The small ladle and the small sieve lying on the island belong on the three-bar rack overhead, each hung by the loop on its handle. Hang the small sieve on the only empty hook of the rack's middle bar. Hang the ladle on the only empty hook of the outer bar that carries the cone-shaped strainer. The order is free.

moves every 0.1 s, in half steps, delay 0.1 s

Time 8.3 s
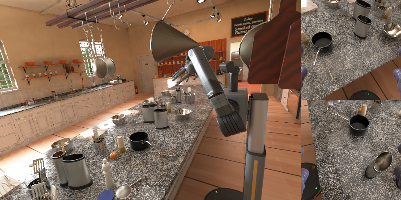C515 R578554677443568454433493574151t522413676i522587676m478587676r478413676e684585677 L558533523467562571587490549151t522588676i522412676m478412676r478588676e585575411

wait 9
L498502502t500499500i500501500m500501500r500499500
L490508508502500492500t500491500i500509500m500509500r500491500
L482516519503500484500t500488500i500512500m500512500r500488500
L471526531506500479500t500489500i500511500m500511500r500489500
L464536540507500473500t500493500i500511500m500511500r500489500
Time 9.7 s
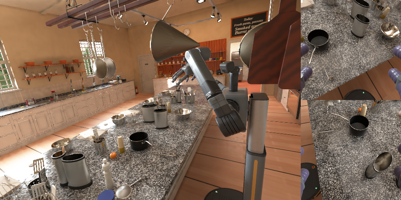C515 R579554677443568454433493574151t522413676i522587676m478587676r478413676e684585677 L555535526472564572585482549134t522577676i522423676m478423676r478577676e585575411

L454548546509500465500t500495500i500511500m500511500r500489500
L449556553510498459500t500495500i500511500m500511500r500489500
L448564557513496454500t500494500i500511500m500511500r500489500
L450570557514494452500t500493500i500511500m500511500r500489500
L452574556514494452500t500492500i500511500m500511500r500489500
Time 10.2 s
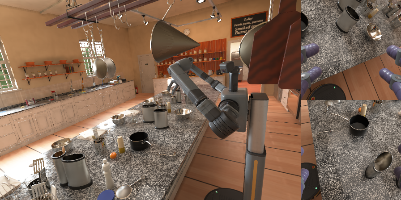C515 R578554677443568454433493574151t522413676i522587676m478587676r478413676e684585677 L544549539492564577573451548110t522568676i522438676m478438676r478562676e578577414

L453576554513490454500t500491500i500512500m500512500r500488500
L455578554513488454500t500491500i500512496m500512496r500488496
L457580553514488452500t500491500i500512490m500512490r500488490
L460580549511486453500t500491500i500513482m500513482r500487482
L462580546511482455500t500490497i500511484m500511484r500489484e477554512
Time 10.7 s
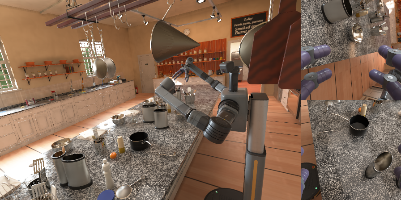C515 R578554677443568454433493574151t522413676i522587676m478587676r478413676e684585677 L531573556514551585533417544073t522552676i522460669m478460669r478540669e571585417

L465584544511480455500t500488490i500503492m500503492r500497492
L465588542511480453500t500488484i500503497m500503497r500497497e483576513
L466588538511478455500t500488484r500497499e492566511
L468590537509474455500t500492495i500501499m500501499r500499499
L473592535509472457500i500509496m500509496r500491496
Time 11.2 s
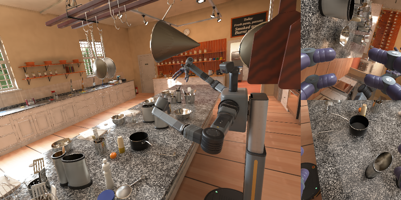C515 R578554677443568454433493574151t522413676i522587676m478587676r478413676e684585677 L522596567516535592486408537044t522533658i522469656m478469656r478531656e567601420

L475592532509472457500t500502500i500501500m500501500r500499500
L474594528509470457500t500500496
L475596524506468458500t500499496
L478596520504466458500t500499498i500504499m500504499r500497499
L478594518504464460500t500499499i500499500m500499500r500501500
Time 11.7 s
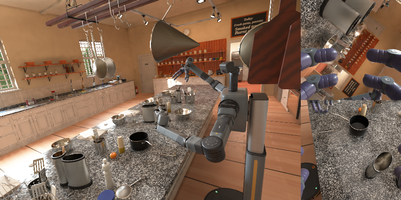C515 R578554677443568454433493574151t522413676i522587676m478587676r478413676e684585677 L515620575504525597444420523041t522531657i522471656m478471656r478529656e569615422

L481594515503460462500i500499500m500499500
L484592509502460462500t500499500
L487586506499460463500
L489580504498460467500
L492564500497466475500
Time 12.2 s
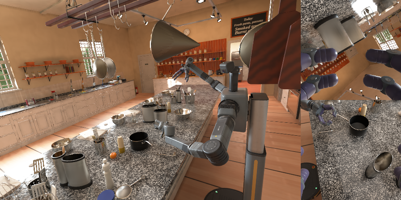C515 R579554677443568454433493574151t522413676i522587676m478587676r478413676e684585677 L509648578476526594414450492039t522530656i522471655m478471655r478530656e572620422

L494546499496474481500
L496538497495478483500
L497536493495478485500e480470508
L498536491493476484500
L500540492491476482500
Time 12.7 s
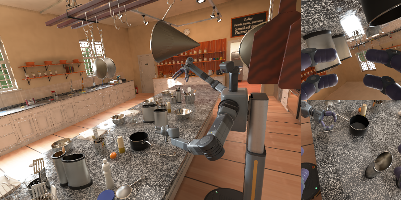C515 R578554677443568454433493574151t522413676i522587676m478587676r478413676e684585677 L507661578460535585410466471039t522530656i522471655m478471655r478530656e566613423

L500540492491474482500
L502542492490470480500
L504540491486468479500
L507536487482468478500
L509530485480470478500
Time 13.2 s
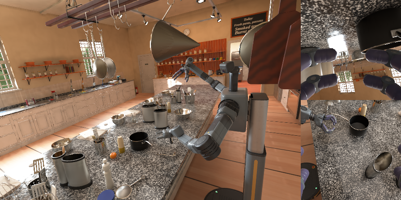C515 R578554677443568454433493574151t522413676i522587676m478587676r478413676e684585677 L506672575448549570415478453039t522530656i522471655m478471655r478530656e563615427

L511526486480474480500
L509520485479476482500
L507518483477478481500
L510518482475478481500
L510518480474478478500
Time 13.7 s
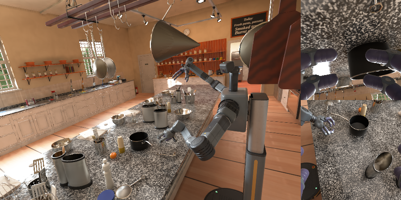C515 R578554677443568454433493574151t522413676i522587676m478587676r478413676e685584677 L509680569446572543426483435039t522530656i522471655m478471655r478530656e559620434

L509520475472480476500
L508526469468478475500
L507532463465476473500
L506536458465474469500
L507540456466474467500e476514548
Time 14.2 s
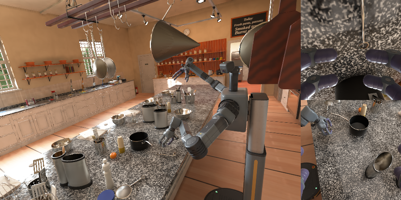C515 R579554677443568454433493574151t522413676i522587676m478587676r478413676e685584677 L512689559460591509436479426039t522530656i522471655m478471655r478530656e553625444

L507540456469476469500
L508536461475478473500
L507532467478480475500
L505526474483484480500
L505520483488488487500
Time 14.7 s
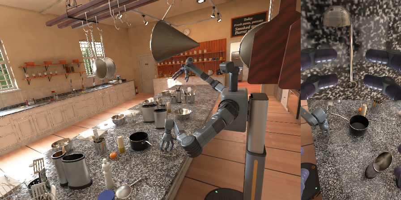C515 R578554677443568454433493574151t522413676i522587676m478587676r478413676e684585677 L515699547486597480446475419039t522530656i522471655m478471655r478530656e549629454

L503514486491490492500
hold
L500500498
hold
hold
L502512498t500494500i500504501m500504501r500495501
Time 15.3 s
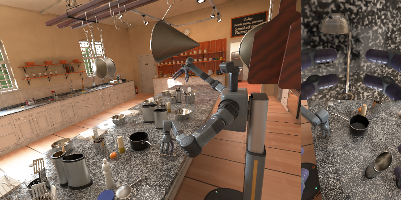C515 R578554677443568454433493574151t522413676i522587676m478587676r478413676e684585677 L516702544492596474449474418039t522530656i522471655m478471655r478530656e548630456

L505524497
L505526497i500505500m500505500r500495500
L501522496t500498500i500505500m500505500r500494500
L499520496t500498500i500505500m500505500r500494500
L499516494t500498500i500505500m500505500
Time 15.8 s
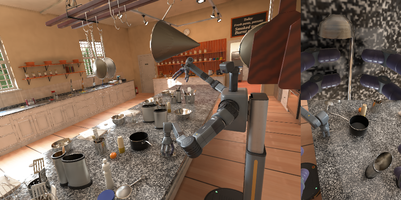C515 R578554677443568454433493574151t522413676i522587676m478587676r478413676e684585677 L517707543492596474449474418028t522524656i522476656m478476656r478524656e549632456

L501510496t500497500
L500506498500498500500t500497500
Lt500499499i500503499m500503499r500496498
L499504496t500496497i500509496m500509496r500490496
Lt500492495i500515492m500515492r500485492
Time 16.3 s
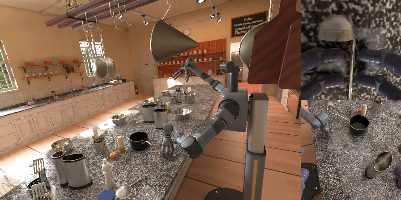C515 R579554677443568454433493574151t522413676i522587676m478587676r478413676e684585677 L517709543492597475450475417019t522520656i522481656m478481656r478518656e550632456

Lt500488493i500519489m500520489r500481489
Lt500490495i500515492m500515492r500485491
Lt500493497i500511495m500514493r500485492
hold
L500500500m500514492
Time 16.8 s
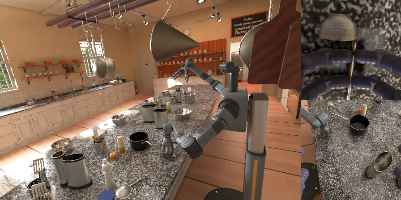C515 R578554677443568454433493574151t522413676i522587676m478587676r478413676e684585677 L516709543493596475450474417001t522513652i522492651m478490652r478510652e550632456

L500494500
L500484500t500493496i500511493
L500474500
L500468500
L500466500
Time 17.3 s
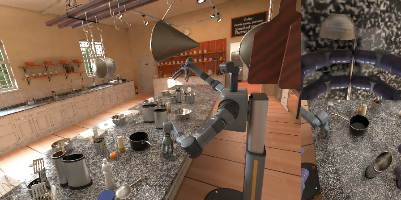C515 R578554677443568454433493574151t522413676i522587676m478587676r478413676e684585677 L516706543493596474450474417001t522513652i522492652m478490652r478510652e549631455

L500470500m500515491
L500484500
hold
hold
L498482500501502504500
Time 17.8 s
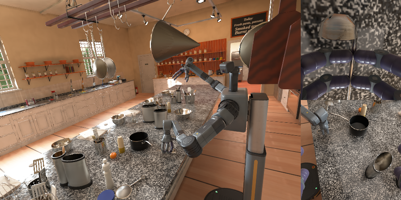C515 R578554677443568454433493574151t522413676i522587676m478587676r478413676e684585677 L516700543492596474450474417001t522512652i522492652m478490653r478510653e549630455

L496462497502502511500
L491446494502502519500
L483436493504502523500t500494497
L472428488505504527500
L464424485506506532500
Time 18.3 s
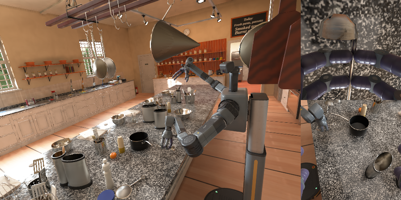C515 R579554677443568454433493574151t522413676i522587676m478587676r478413676e684585677 L513687542477595478453469417001t522513653i522492652m478490653r478510653e549626451

L461426482508506534500
L461428482507506536500m500515490
L461430480507506536500
L459432480507506536500
L460434478507506536500
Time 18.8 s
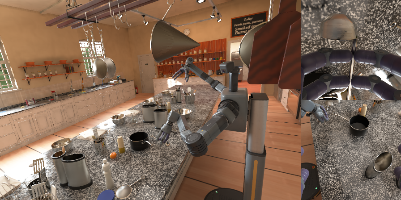C515 R578554677443568454433493574151t522413676i522587676m478587676r478413676e684585677 L501667537446583486460460418001t522513653i522492652m478490652r478510653e552618440

L460434478507506538500
L460434478507506538500
L460436476507506536500
L460434474507506536500
L458430473507506536500
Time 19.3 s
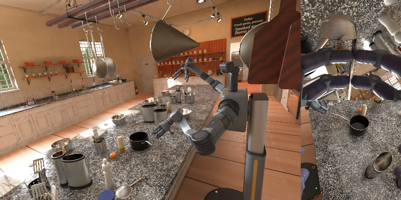C515 R578554677443568454433493574151t522413676i522587676m478587676r478413676e684585677 L488647531420560495470453417001t522513653i522492652m478490652r478510653e559609429

L457424471507506538500
L455422469507504538500
L456418467507504536500
L456414465508504534500
L460410464508504532500
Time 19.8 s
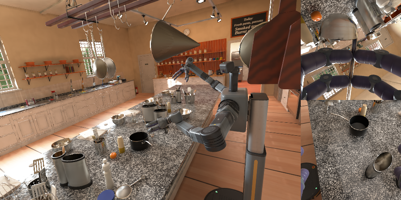C515 R578554677443568454433493574151t522413676i522587676m478587676r478413676e684585677 L475625523405530502483451414001t522513653i522492652m478490652r478510653e568598420

L463410462509502528500
L465408460507500526500
L469408461507500526500
L475408460508500522500e532480482
L478404459506498520500e530482483
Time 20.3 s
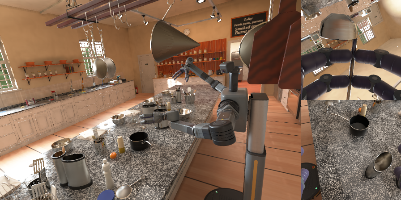C515 R578554677443568454433493574151t522413676i522587676m478587676r478413676e684585677 L466599512400504504495454411001t522513653i522492652m478490652r478510653e576587414

L484402458507496518500e524480491
L490406459507494516500e522482490
L494402458505494515500e522488492
L500402459506492513500
L506402460508490512500
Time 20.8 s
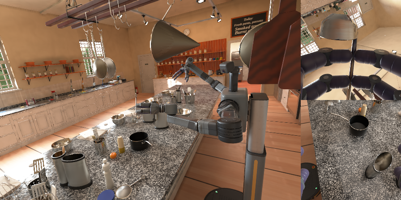C515 R578554677443568454433493574151t522413676i522587676m478587676r478413676e684585677 L462574502400490500504459409001t522513653i522492652m478490652r478510653e584583410

L510404459508490512500
L516404460506488509500
L522404462506484509500m500515489
L528402463509482508500
L529404465509480506500
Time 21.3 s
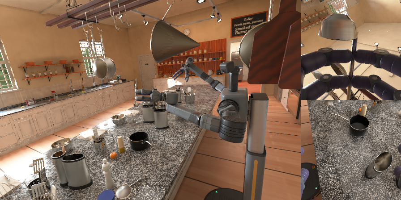C515 R578554677443568454433493574151t522413676i522587676m478587676r478413676e684585677 L466544489403480486520467408001t522513653i522492652m478490652r478510653e586582410

L531406465509478506500
L535408468509474506500
L536410472509472506500
L534416474511472506500e396550573
L529422477511470504500e393540587
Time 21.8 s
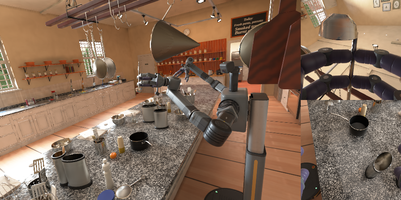C515 R579554677443568455433493574151t522413676i522587676m478587676r478413676e684585677 L476518479409478464541477412001t522513653i522492652m478490652r478510653e571589417

L528428481510470502500
L529428485510468502500
L529424485511466504500
L527420487511464504500
L520422490510466502500t500494497
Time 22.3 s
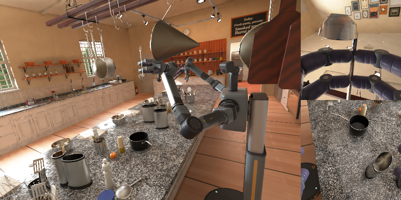C515 R578554677443568455433493574151t522413676i522587676m478587676r478413676e685584677 L483499473422482440562485423001t522513653i522492652m478490652r478510653e546592443

L514428493510468502500
L509440494507474504500e485446556
L505450495504480503500
L501460494504484503500m500516489
L499474496502490502500
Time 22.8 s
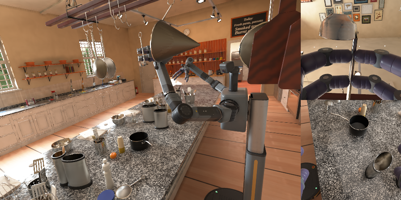C515 R578554677443568454433493574151t522413676i522587676m478587676r478413676e685585677 L488480470442488419582492443001t522513653i522492652m478490652r478510653e539577463

L500488498500496500500
hold
L500500500500500502500
hold
hold
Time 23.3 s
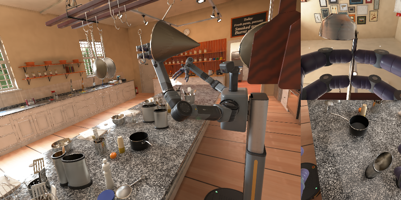C515 R578554677443568454433493574151t522413676i522587676m478587676r478413676e684585677 L488478469445488417584493445001t522513653i522492652m478490652r478510653e538574466

L485488491502502500500
L469474484504504499500
L456462477505504497500
L448456475506506499500
L442454472506506499500
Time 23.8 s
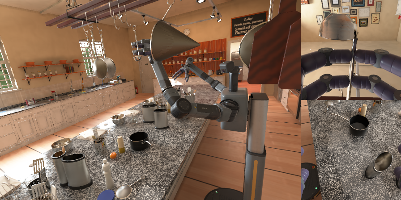C515 R578554677443568454433493574151t522413676i522587676m478587676r478413676e685585677 L481473466443491418582494444001t522513653i522492652m478490652r478510653e538571469

L442454472506508499500
L448460473504508499500
L456468475504506499500
L466480475
L474490475
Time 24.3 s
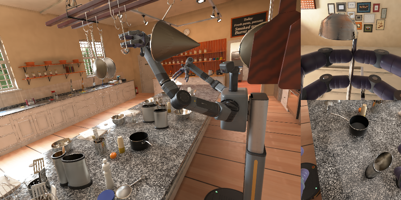C515 R578554677443568454433493574151t522413676i522587676m478587676r478413676e685585677 L466462459439498420580496440001t522513653i522492652m478490652r478510653e540559478

L482496476
L488500479
L491504484m500516488
L492506488
L496508491
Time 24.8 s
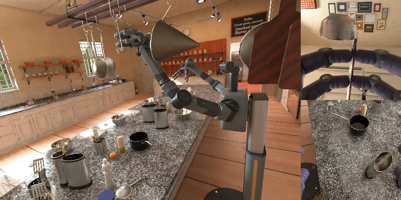C515 R578554677443568454433493574151t522413676i522587676m478587676r478413676e684585677 L461462453439498421579496439001t522513653i522492652m478490652r478510653e541558477

L496512491
L496514491
L495514493
L497514493
L499512496e501508486
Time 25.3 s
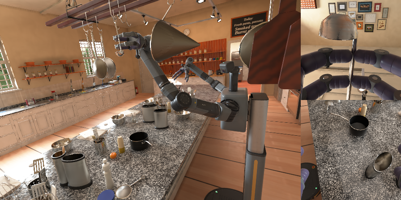C515 R578554677443568454433493574151t522413676i522587676m478587676r478413676e684585677 L460465451439497421579496439001t522513653i522492652m478490652r478510653e540562475

hold
L502500500
hold
hold
Lt500496498i500509495m500512492r500488494
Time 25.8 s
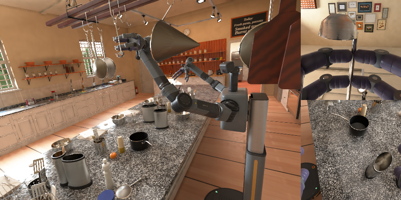C515 R578554677443568454433493574151t522413676i522587676m478587676r478413676e684585677 L460466450439497421579496439001t522513653i522492652m478490652r478510653e540563473

Lt500499499i500503498m500505497r500496498
Lt500501500i500499500m500499500r500501500
Lt500502500i500498500m500498500r500502500
Lt500503500i500497500m500497500r500503500
Lt500504500i500496500m500496500r500504500
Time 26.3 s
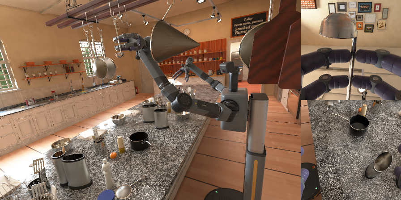C515 R578554677443568454433493574151t522413676i522587676m478587676r478413676e684585677 L460467450439497421579496439004t522515653i522491652m478488653r478511653e540563473

Lt500505501i500490502m500493502r500508502
Lt500504502i500491503m500493502r500507502
Lt500503502i500493503m500495502r500506502
hold
Li500498501m500498501
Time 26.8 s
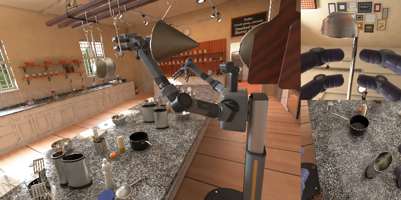C515 R578554677443568454433493574151t522413676i522587676m478587676r478413676e684585677 L460466450439497421579496439021t522521655i522480655m478480655r478520655e540563473

hold
Li500499500m500499501
Li500499500
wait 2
L508500510t500508500i500492500m500492500r500509501
L518500522
L526502534502500502500
L528504536505502503500r500502500
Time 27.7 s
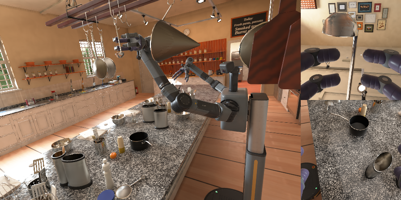C515 R578554677443568454433493574151t522413676i522587676m478587676r478413676e684585677 L461467452439497421579496439032t522526656i522475656m478475656r478525656e540563473

L519512528513504507500
L508522520520508512500
L498538510526510515500
L489554502527508516500
L482564498529508516500
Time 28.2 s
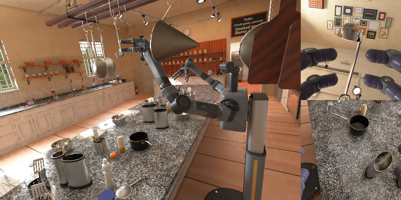C515 R579554677443568454433493574151t522413676i522587676m478587676r478413676e684585677 L465472460434502425575512435039t522530656i522471656m478471656r478529656e538567474

L476568497533508517500
L474572495534506515500e493544486
L474576495534506515500e496548479
L477578493534506513500
L475580491534504513500
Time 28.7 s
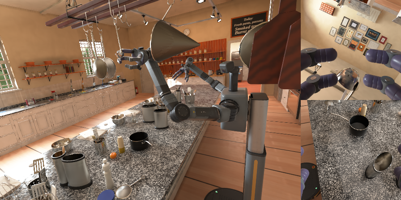C515 R578554677443568454433493574151t522413676i522587676m478587676r478413676e684585677 L459492459428513432565544438039t522530656i522471656m478471656r478529656e536580470

L473580491535502511500
L473582491536502511500
L475582493536500511500
L477584493535498509500
L478584496535498509500
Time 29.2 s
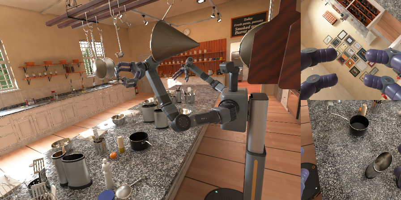C515 R578554677443568454433493574151t522413676i522587676m478587676r478413676e684585677 L451515457423524440557570456039t522530656i522471656m478471656r478529656e536596467

L478584496537498509500
L481584494537496507500
L481584494536494505500
L482584497536494505500e509548506
L484584497536494505500
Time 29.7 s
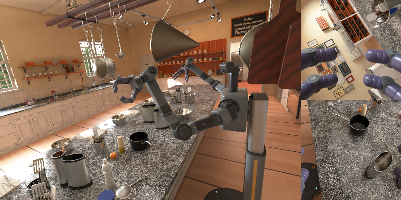C515 R578554677443568454433493574151t522413676i522587676m478587676r478413676e684585677 L446539456422537449550585484039t522530656i522471656m478471656r478529656e538611468

L486584497536492503500
L486584499536490503500
L486584499534490503500
L488584500535488501500
L490582500535486499500
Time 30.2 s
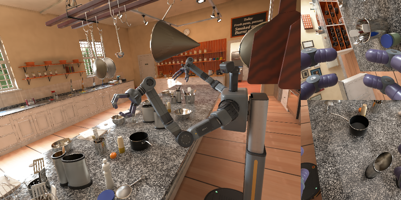C515 R578554677443568454433493574151t522413676i522587676m478587676r478413676e684585677 L441563456423549458546587518039t522530656i522471656m478471656r478529656e541625472

L491582502535486499500
L493582503535486499500
L493580503533486498500
L495580505533484496500
L497582505533482496500e513528525
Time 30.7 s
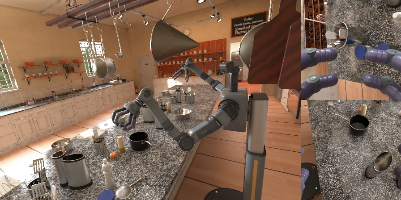C515 R578554677443568454433493574151t522413676i522587676m478587676r478413676e684585677 L439587457428562468542575552039t522530656i522471656m478471656r478529656e544636480

L497580505531482496500
L497580504530482494500
L499580506530480492500
L498580508530480492500
L500578508530480494500
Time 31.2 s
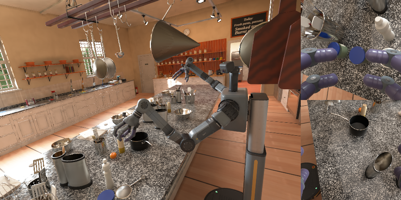C515 R578554677443568454433493574151t522413676i522587676m478587676r478413676e684585677 L438610458436574477533553578039t522530656i522471656m478471656r478529656e548643488

L502578509528478491500
L504578509527478489500
L504578509527478489500
L504578511527476489500
L504578511525474489500
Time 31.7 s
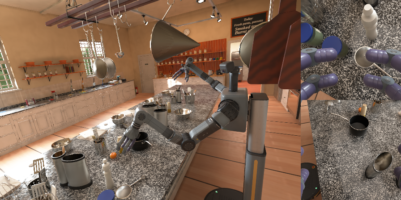C515 R578554677443568454433493574151t522413676i522587676m478587676r478413676e684585677 L439632461447584487518526595039t522530656i522471656m478471656r478529656e551647497

L506578511523474488500e509508514
L508576512523476486500
L508576512523474486500
L508578512521474486500
L508578512519474485500
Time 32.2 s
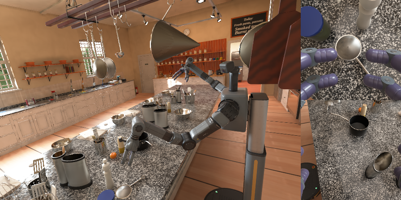C515 R578554677443568454433493574151t522413676i522587676m478587676r478413676e685584677 L441655465460591496495502600039t522530656i522471656m478471656r478529656e554648502

L509578514519472485500
L509576514517472485500
L509578514516472483500
L509578514516472483500
L509578514515472485500
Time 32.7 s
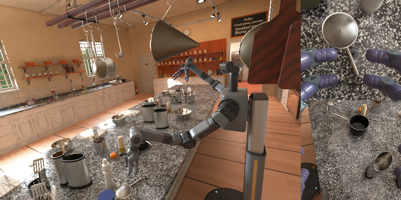C515 R578554677443568454433493574151t522413676i522587676m478587676r478413676e685584677 L444677469474596504468487594039t522530656i522471656m478471656r478529656e554648506

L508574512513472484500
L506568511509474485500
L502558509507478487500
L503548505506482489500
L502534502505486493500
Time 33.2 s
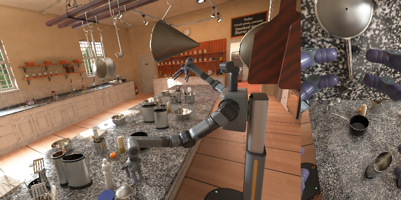C515 R578554677443568454433493574151t522413676i522587676m478587676r478413676e685584677 L447697473487599510443484581039t522530656i522471656m478471656r478529656e553647506

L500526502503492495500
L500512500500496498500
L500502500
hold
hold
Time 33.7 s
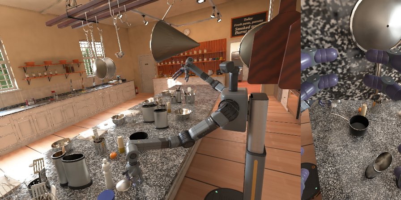C515 R578554677443568454433493574151t522413676i522587676m478587676r478413676e685584677 L447703473490599512437485576039t522530656i522471656m478471656r478529656e552646505

L496500520500498500500t500494500i500504500m500504500r500496500
L492500541i500505500m500505500r500495500
L490502559500496500500t500495500i500505500m500505500r500495500
L489504567500492500500i500505500m500505500r500495500
L490514563500490500500t500499500
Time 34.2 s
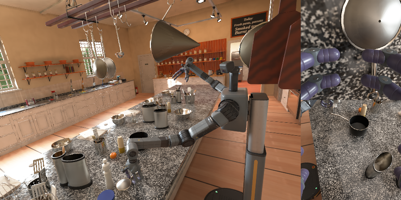C515 R578554677443568454433493574151t522413676i522587676m478587676r478413676e685584677 L445703479490599512436485575030t522524656i522475656m478474656r478526656e553645508

L491520547500490500500t500503500i500501500m500501500r500499500
L492524529502494500500t500498499i500505498m500506498r500494498
L493524513502496500500t500498500i500503500m500503500r500497500
L497524505t500495500m500503500
L497520504t500498499i500503499m500503499r500497499
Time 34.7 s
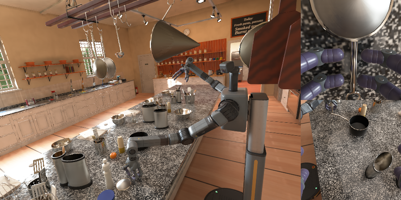C515 R578554677443568454433493574151t522413676i522587676m478587676r478413676e685584677 L443708492489599511430484570022t522522655i522481655m478481655r478519655e553644512

L500512502t500494497i500510495m500510495r500489495
Lt500490495i500515492m500515492r500483491
L500504500t500492497i500511495m500511495r500489494
Lt500504503i500496504m500497503r500503502
Lt500500501i500503501m500504500r500495499
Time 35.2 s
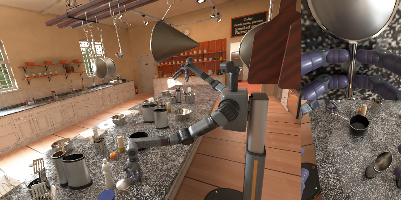C515 R579554677443568454433493574151t522413676i522587676m478587676r478413676e685584677 L443711493489599511430484569007t522515653i522488652m478487653r478513653e553645512

Lt500494497i500511495m500511494r500487494
Lt500494497i500508496m500509496r500490495
Li500508496r500489495
L500496500i500509495m500510495r500489494
L500488500t500495497m500511494r500488493
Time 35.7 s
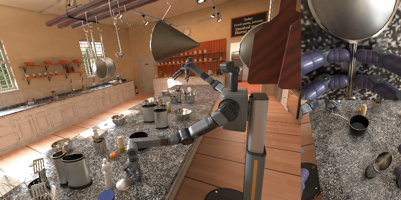C515 R579554677443568454433493574151t522413676i522587676m478587676r478413676e685584677 L443710493489599511430484569006t522514653i522489653m478487654r478513654e553644512

L498474500i500510493m500512493r500487492
L500464500i500511493r500486492
L502464500t500494497i500512493m500513493
L500472500i500513492m500513492r500485491
L500484498t500493496m500514491r500484490
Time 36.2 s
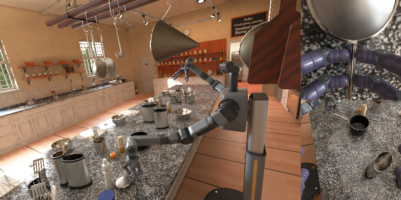C515 R578554677443568454433493574151t522413676i522587676m478587676r478413676e684584677 L443704493489599512430484569006t522514654i522489654m478488654r478513654e553644513

L500496498i500514491m500515491r500483490
Li500515490r500483489
Lt500492495m500516490r500482489
L500496500498500502500i500516489
L502486500493502505500r500481488
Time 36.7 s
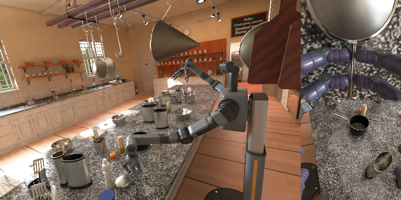C515 R578554677443568454433493574151t522413676i522587676m478587676r478413676e685584677 L442702493489599512430484569006t522514654i522489654m478488654r478513654e552643513

L504472501489504506500
L505460503486504509500
L505452503481504513500
L512446502475506515500
L514440501470508517500e539536518
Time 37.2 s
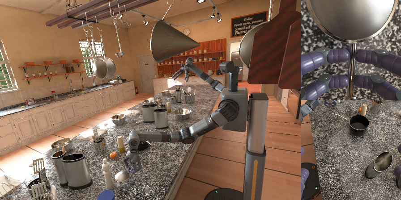C515 R578554677443568454433493574151t522413676i522587676m478587676r478413676e684584677 L443694493482598501433487573006t522514654i522489654m478488654r478513654e557647518

L516440503468508516500e540536512
L516440501468508516500
L518440502466508516500
L520440502466508516500
L518440500467508514500
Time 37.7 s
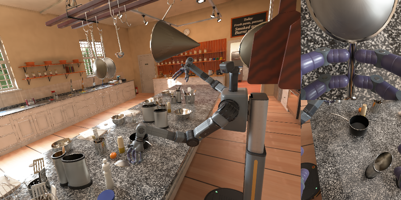C515 R578554677443568454433493574151t522413676i522587676m478587676r478413676e684585677 L447677492465590474440500580006t522514654i522489654m478488654r478513654e568656522

L518440500465508511500
L520438500463508511500
L523438498463508511500
L523436498464510507500
L523432498464510505500e512518472
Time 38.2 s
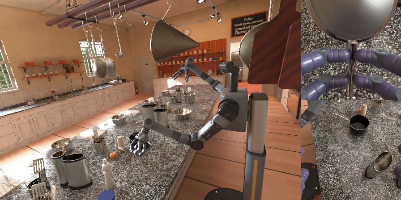C515 R578554677443568454433493574151t522413676i522587676m478587676r478413676e684585677 L452661491453574452445518582006t522514654i522489654m478488654r478513654e577663519

L523428496464508505500
L525428497465510503500
L525424497464510499500t500493496
L525420497464510497500
L525418495464510495500
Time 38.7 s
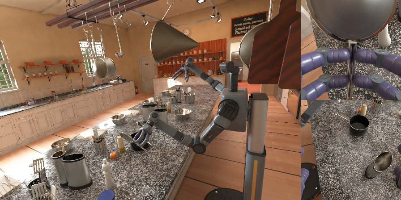C515 R578554677443568454433493574151t522413676i522587676m478587676r478413676e684585677 L459638490444550434453546575006t522514654i522489654m478488654r478513654e579667512

L525418495465508491500
L525416495465508489500e477494473
L523414496466510487500e475490471
L524414494466508485500
L524414494469508484500
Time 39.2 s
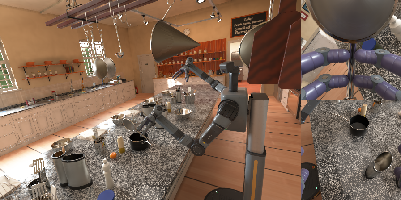C515 R578554677443568454433493574151t522413676i522587676m478587676r478413676e684585677 L465617489441533427464570561006t522514654i522489654m478488654r478513654e574666505

L521416496469508482500
L519416496469508482500
L519416496469506482500
L519416496469506480500e460470486
L517416495472506478500e458466488
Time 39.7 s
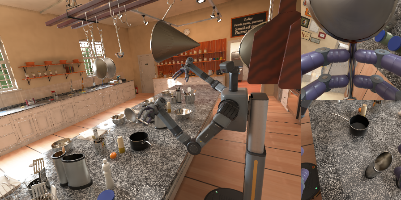C515 R578554677443568454433493574151t522413676i522587676m478587676r478413676e685584677 L471590488439519423484592536006t522514654i522489654m478488654r478513654e566661502

L516418493472506476500e462466497
L515420495472506476500e474468519
L515420497472506476500e477468526
L513422496472506476500
L511424496472504476500
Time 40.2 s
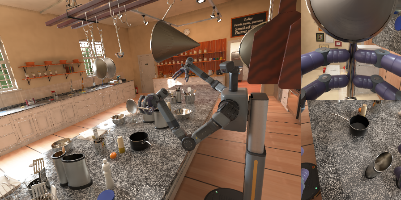C515 R578554677443568454433493574151t522413676i522587676m478587676r478413676e685584677 L476567487438512422508599509006t522514654i522489654m478488654r478513654e556651503

L511424496474504477500
L509424494474504475500
L509424496472506474500
L509424496472506476500
L507424495474504477500
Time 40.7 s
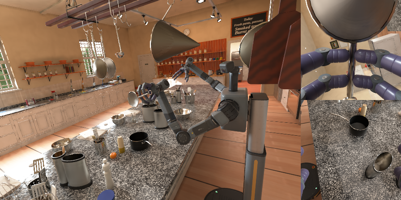C515 R578554677443568454433493574151t522413676i522587676m478587676r478413676e685584677 L478548486438508422530594486006t522514654i522489654m478488654r478513654e547638504

L505424497474504475500
L505426495474504475500t500494497r500481487
L505426495474504475500e475442493
L503426496472506474500
L503426495472506474500
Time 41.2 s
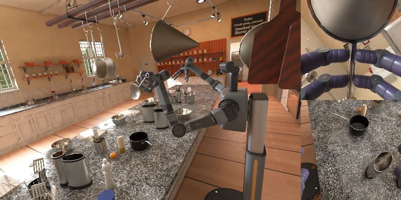C515 R578554677443568454433493574151t522413676i522587676m478587676r478413676e685585677 L480527485436504423551577462006t522514654i522489654m478488654r478513654e539622504

L503424495474504475500
L501424494474504475500
L501424496474504475500
L499422496474506475500
L497420493472506474500
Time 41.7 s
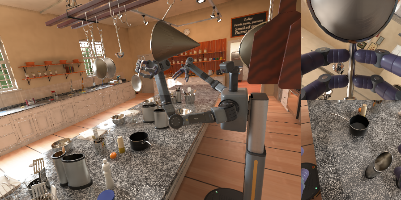C515 R578554677443568454433493574151t522413676i522587676m478587676r478413676e684585677 L480504484434502425567547442006t522514654i522489654m478488654r478513654e535604504

L498420491472506476500
L498422491474504477500m500516489
L497426493478504479500
L497434495481504482500
L499442496482504486500
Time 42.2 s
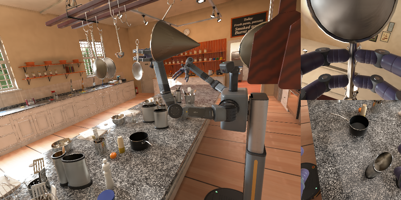C515 R578554677443568454433493574151t522413676i522587676m478587676r478413676e684585677 L479482482432501427572514433006t522514654i522489654m478488654r478513654e535585505

L499456496488504489500t500494498
L499468496491504492500
L498482498i500517488
Lt500494497
hold
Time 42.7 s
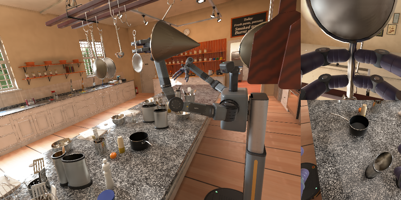C515 R579554677443568454433493574151t522413676i522587676m478587676r478413676e684585677 L478471481430500429571500430005t522514654i522489654m478488654r478513654e536575505

hold
L491478502r500480486
L482456507500502502500
L476440509502504502500
L472434509502506502500
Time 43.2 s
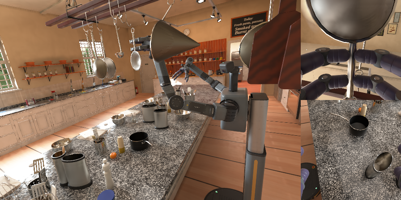C515 R578554677443568454433493574151t522413676i522587676m478587676r478413676e684585677 L476467481430500429571500430005t522514654i522489654m478488654r478513654e538570507

L472446498
L472466486
L474486478500502502500
L478496475
L484502476
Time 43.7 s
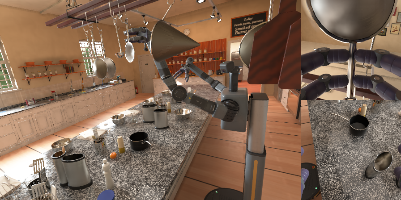C515 R579554677443568454433493574151t522413676i522587676m478587676r478413676e685585677 L468455480428500431569502428005t522514654i522489654m478488654r478513654e543556508

L491504482
L496508489
L498512491
L495514493
L494514491
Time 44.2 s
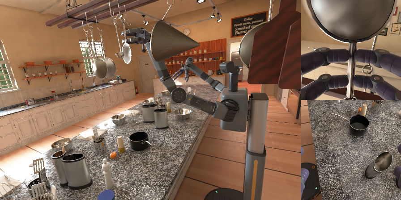C515 R578554677443568454433493574151t522413676i522587676m478587676r478413676e684585677 L465457476428499431569502428005t522514654i522489654m478488654r478513654e541559505

L495514493
L499514496
L500508498
hold
hold
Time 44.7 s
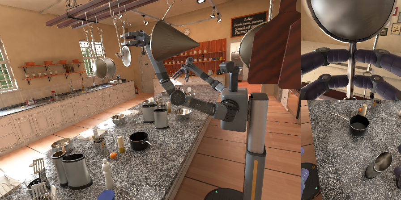C515 R578554677443568454433493574151t522413676i522587676m478587676r478413676e684585677 L464461474428499431569502428005t522514654i522489654m478488654r478513654e540563504

Lt500497499i500509495m500508496r500489494
Lt500501500i500501500m500501500r500499500
Lt500502500i500499500m500499500r500501500
Lt500503500i500497500m500497500r500503500
Lt500504500i500496500m500496500r500504500
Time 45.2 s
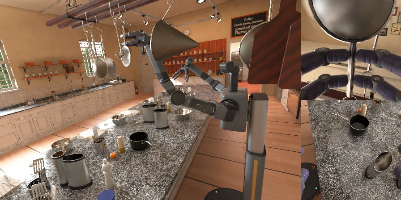C515 R578554677443568454433493574151t522413676i522587676m478587676r478413676e684585677 L464461474428499431569502428007t522515654i522488654m478487654r478514655e540562504

Lt500507500i500490500m500492500r500508500
Lt500512501i500485501m500486501r500513501
Lr500511501
Lt500506501i500492501m500492501r500507501
Lt500502501i500497501m500497501
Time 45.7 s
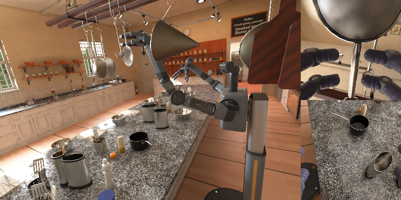C515 R578554677443568454433493574151t522413676i522587676m478587676r478413676e684585677 L464461474428499431569502428036t522528655i522473655m478473655r478527655e540562504

hold
hold
hold
hold
L509500506
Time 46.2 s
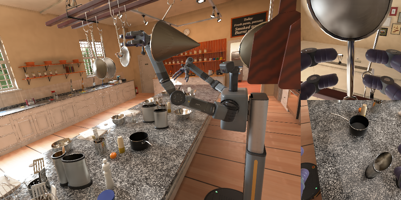C515 R578554677443568454433493574151t522413676i522587676m478587676r478413676e684585677 L464461474428499431569502428039t522530656i522471656m478471656r478529656e540562504

L521500518r500501500
L533500531
L540500536
L541506539
L539514538500500500500
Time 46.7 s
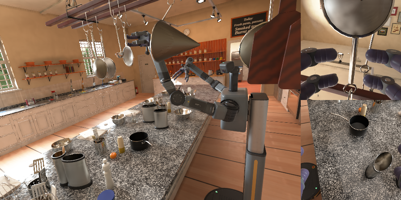C515 R578554677443568454433493574151t522413676i522587676m478587676r478413676e684585677 L472461481428499431569502428039t522530656i522471656m478471656r478530656e540564507

L536528536
L537542532
L533552531
L529554528e489546502
L524548523e491538494
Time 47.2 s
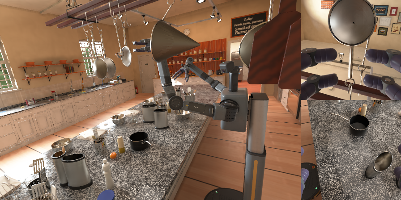C515 R578554677443568454433493574151t522413676i522587676m478587676r478413676e684585677 L482471491427498432568502427039t522530656i522471656m478471656r478530656e538574510

L519536516e495528497
L511522508e498516502
Le501504506
hold
hold
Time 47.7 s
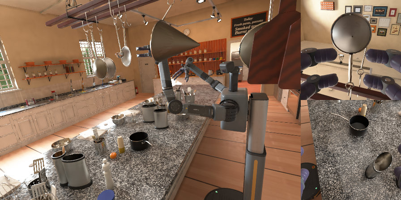C515 R578554677443568454433493574151t522413676i522587676m478587676r478413676e684585677 L485478494427499431569502427039t522530656i522471656m478471656r478530656e536581510

L502500500
hold
hold
hold
hold
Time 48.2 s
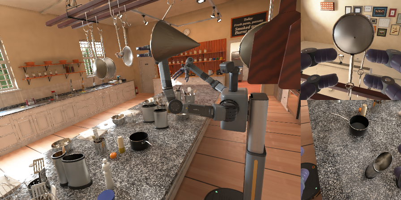C515 R578554677443568454433493574151t522413676i522587676m478587676r478413676e684585677 L485478495428499431569502428039t522530656i522471656m478471656r478530656e536581510

hold
hold
hold
hold
hold
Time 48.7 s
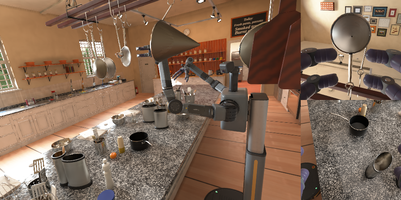C515 R578554677443568454433493574151t522413676i522587676m478587676r478413676e684585677 L485478495428499431569502428039t522530656i522471656m478471656r478530656e536581510

hold
hold
hold
hold
hold
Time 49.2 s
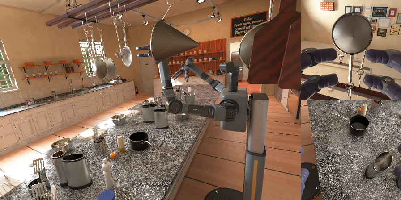C515 R578554677443568454433493574151t522413676i522587676m478587676r478413676e684585677 L485478495428499431569502428039t522530656i522471656m478471656r478530656e536581510

hold
hold
hold
hold
hold
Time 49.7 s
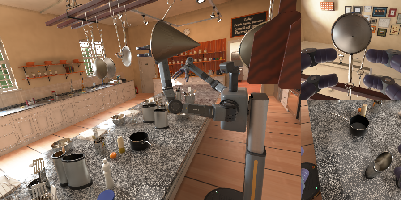C515 R578554677443568454433493574151t522413676i522587676m478587676r478413676e684585677 L485478495428499431569502428039t522530656i522471656m478471656r478530656e536581510

done
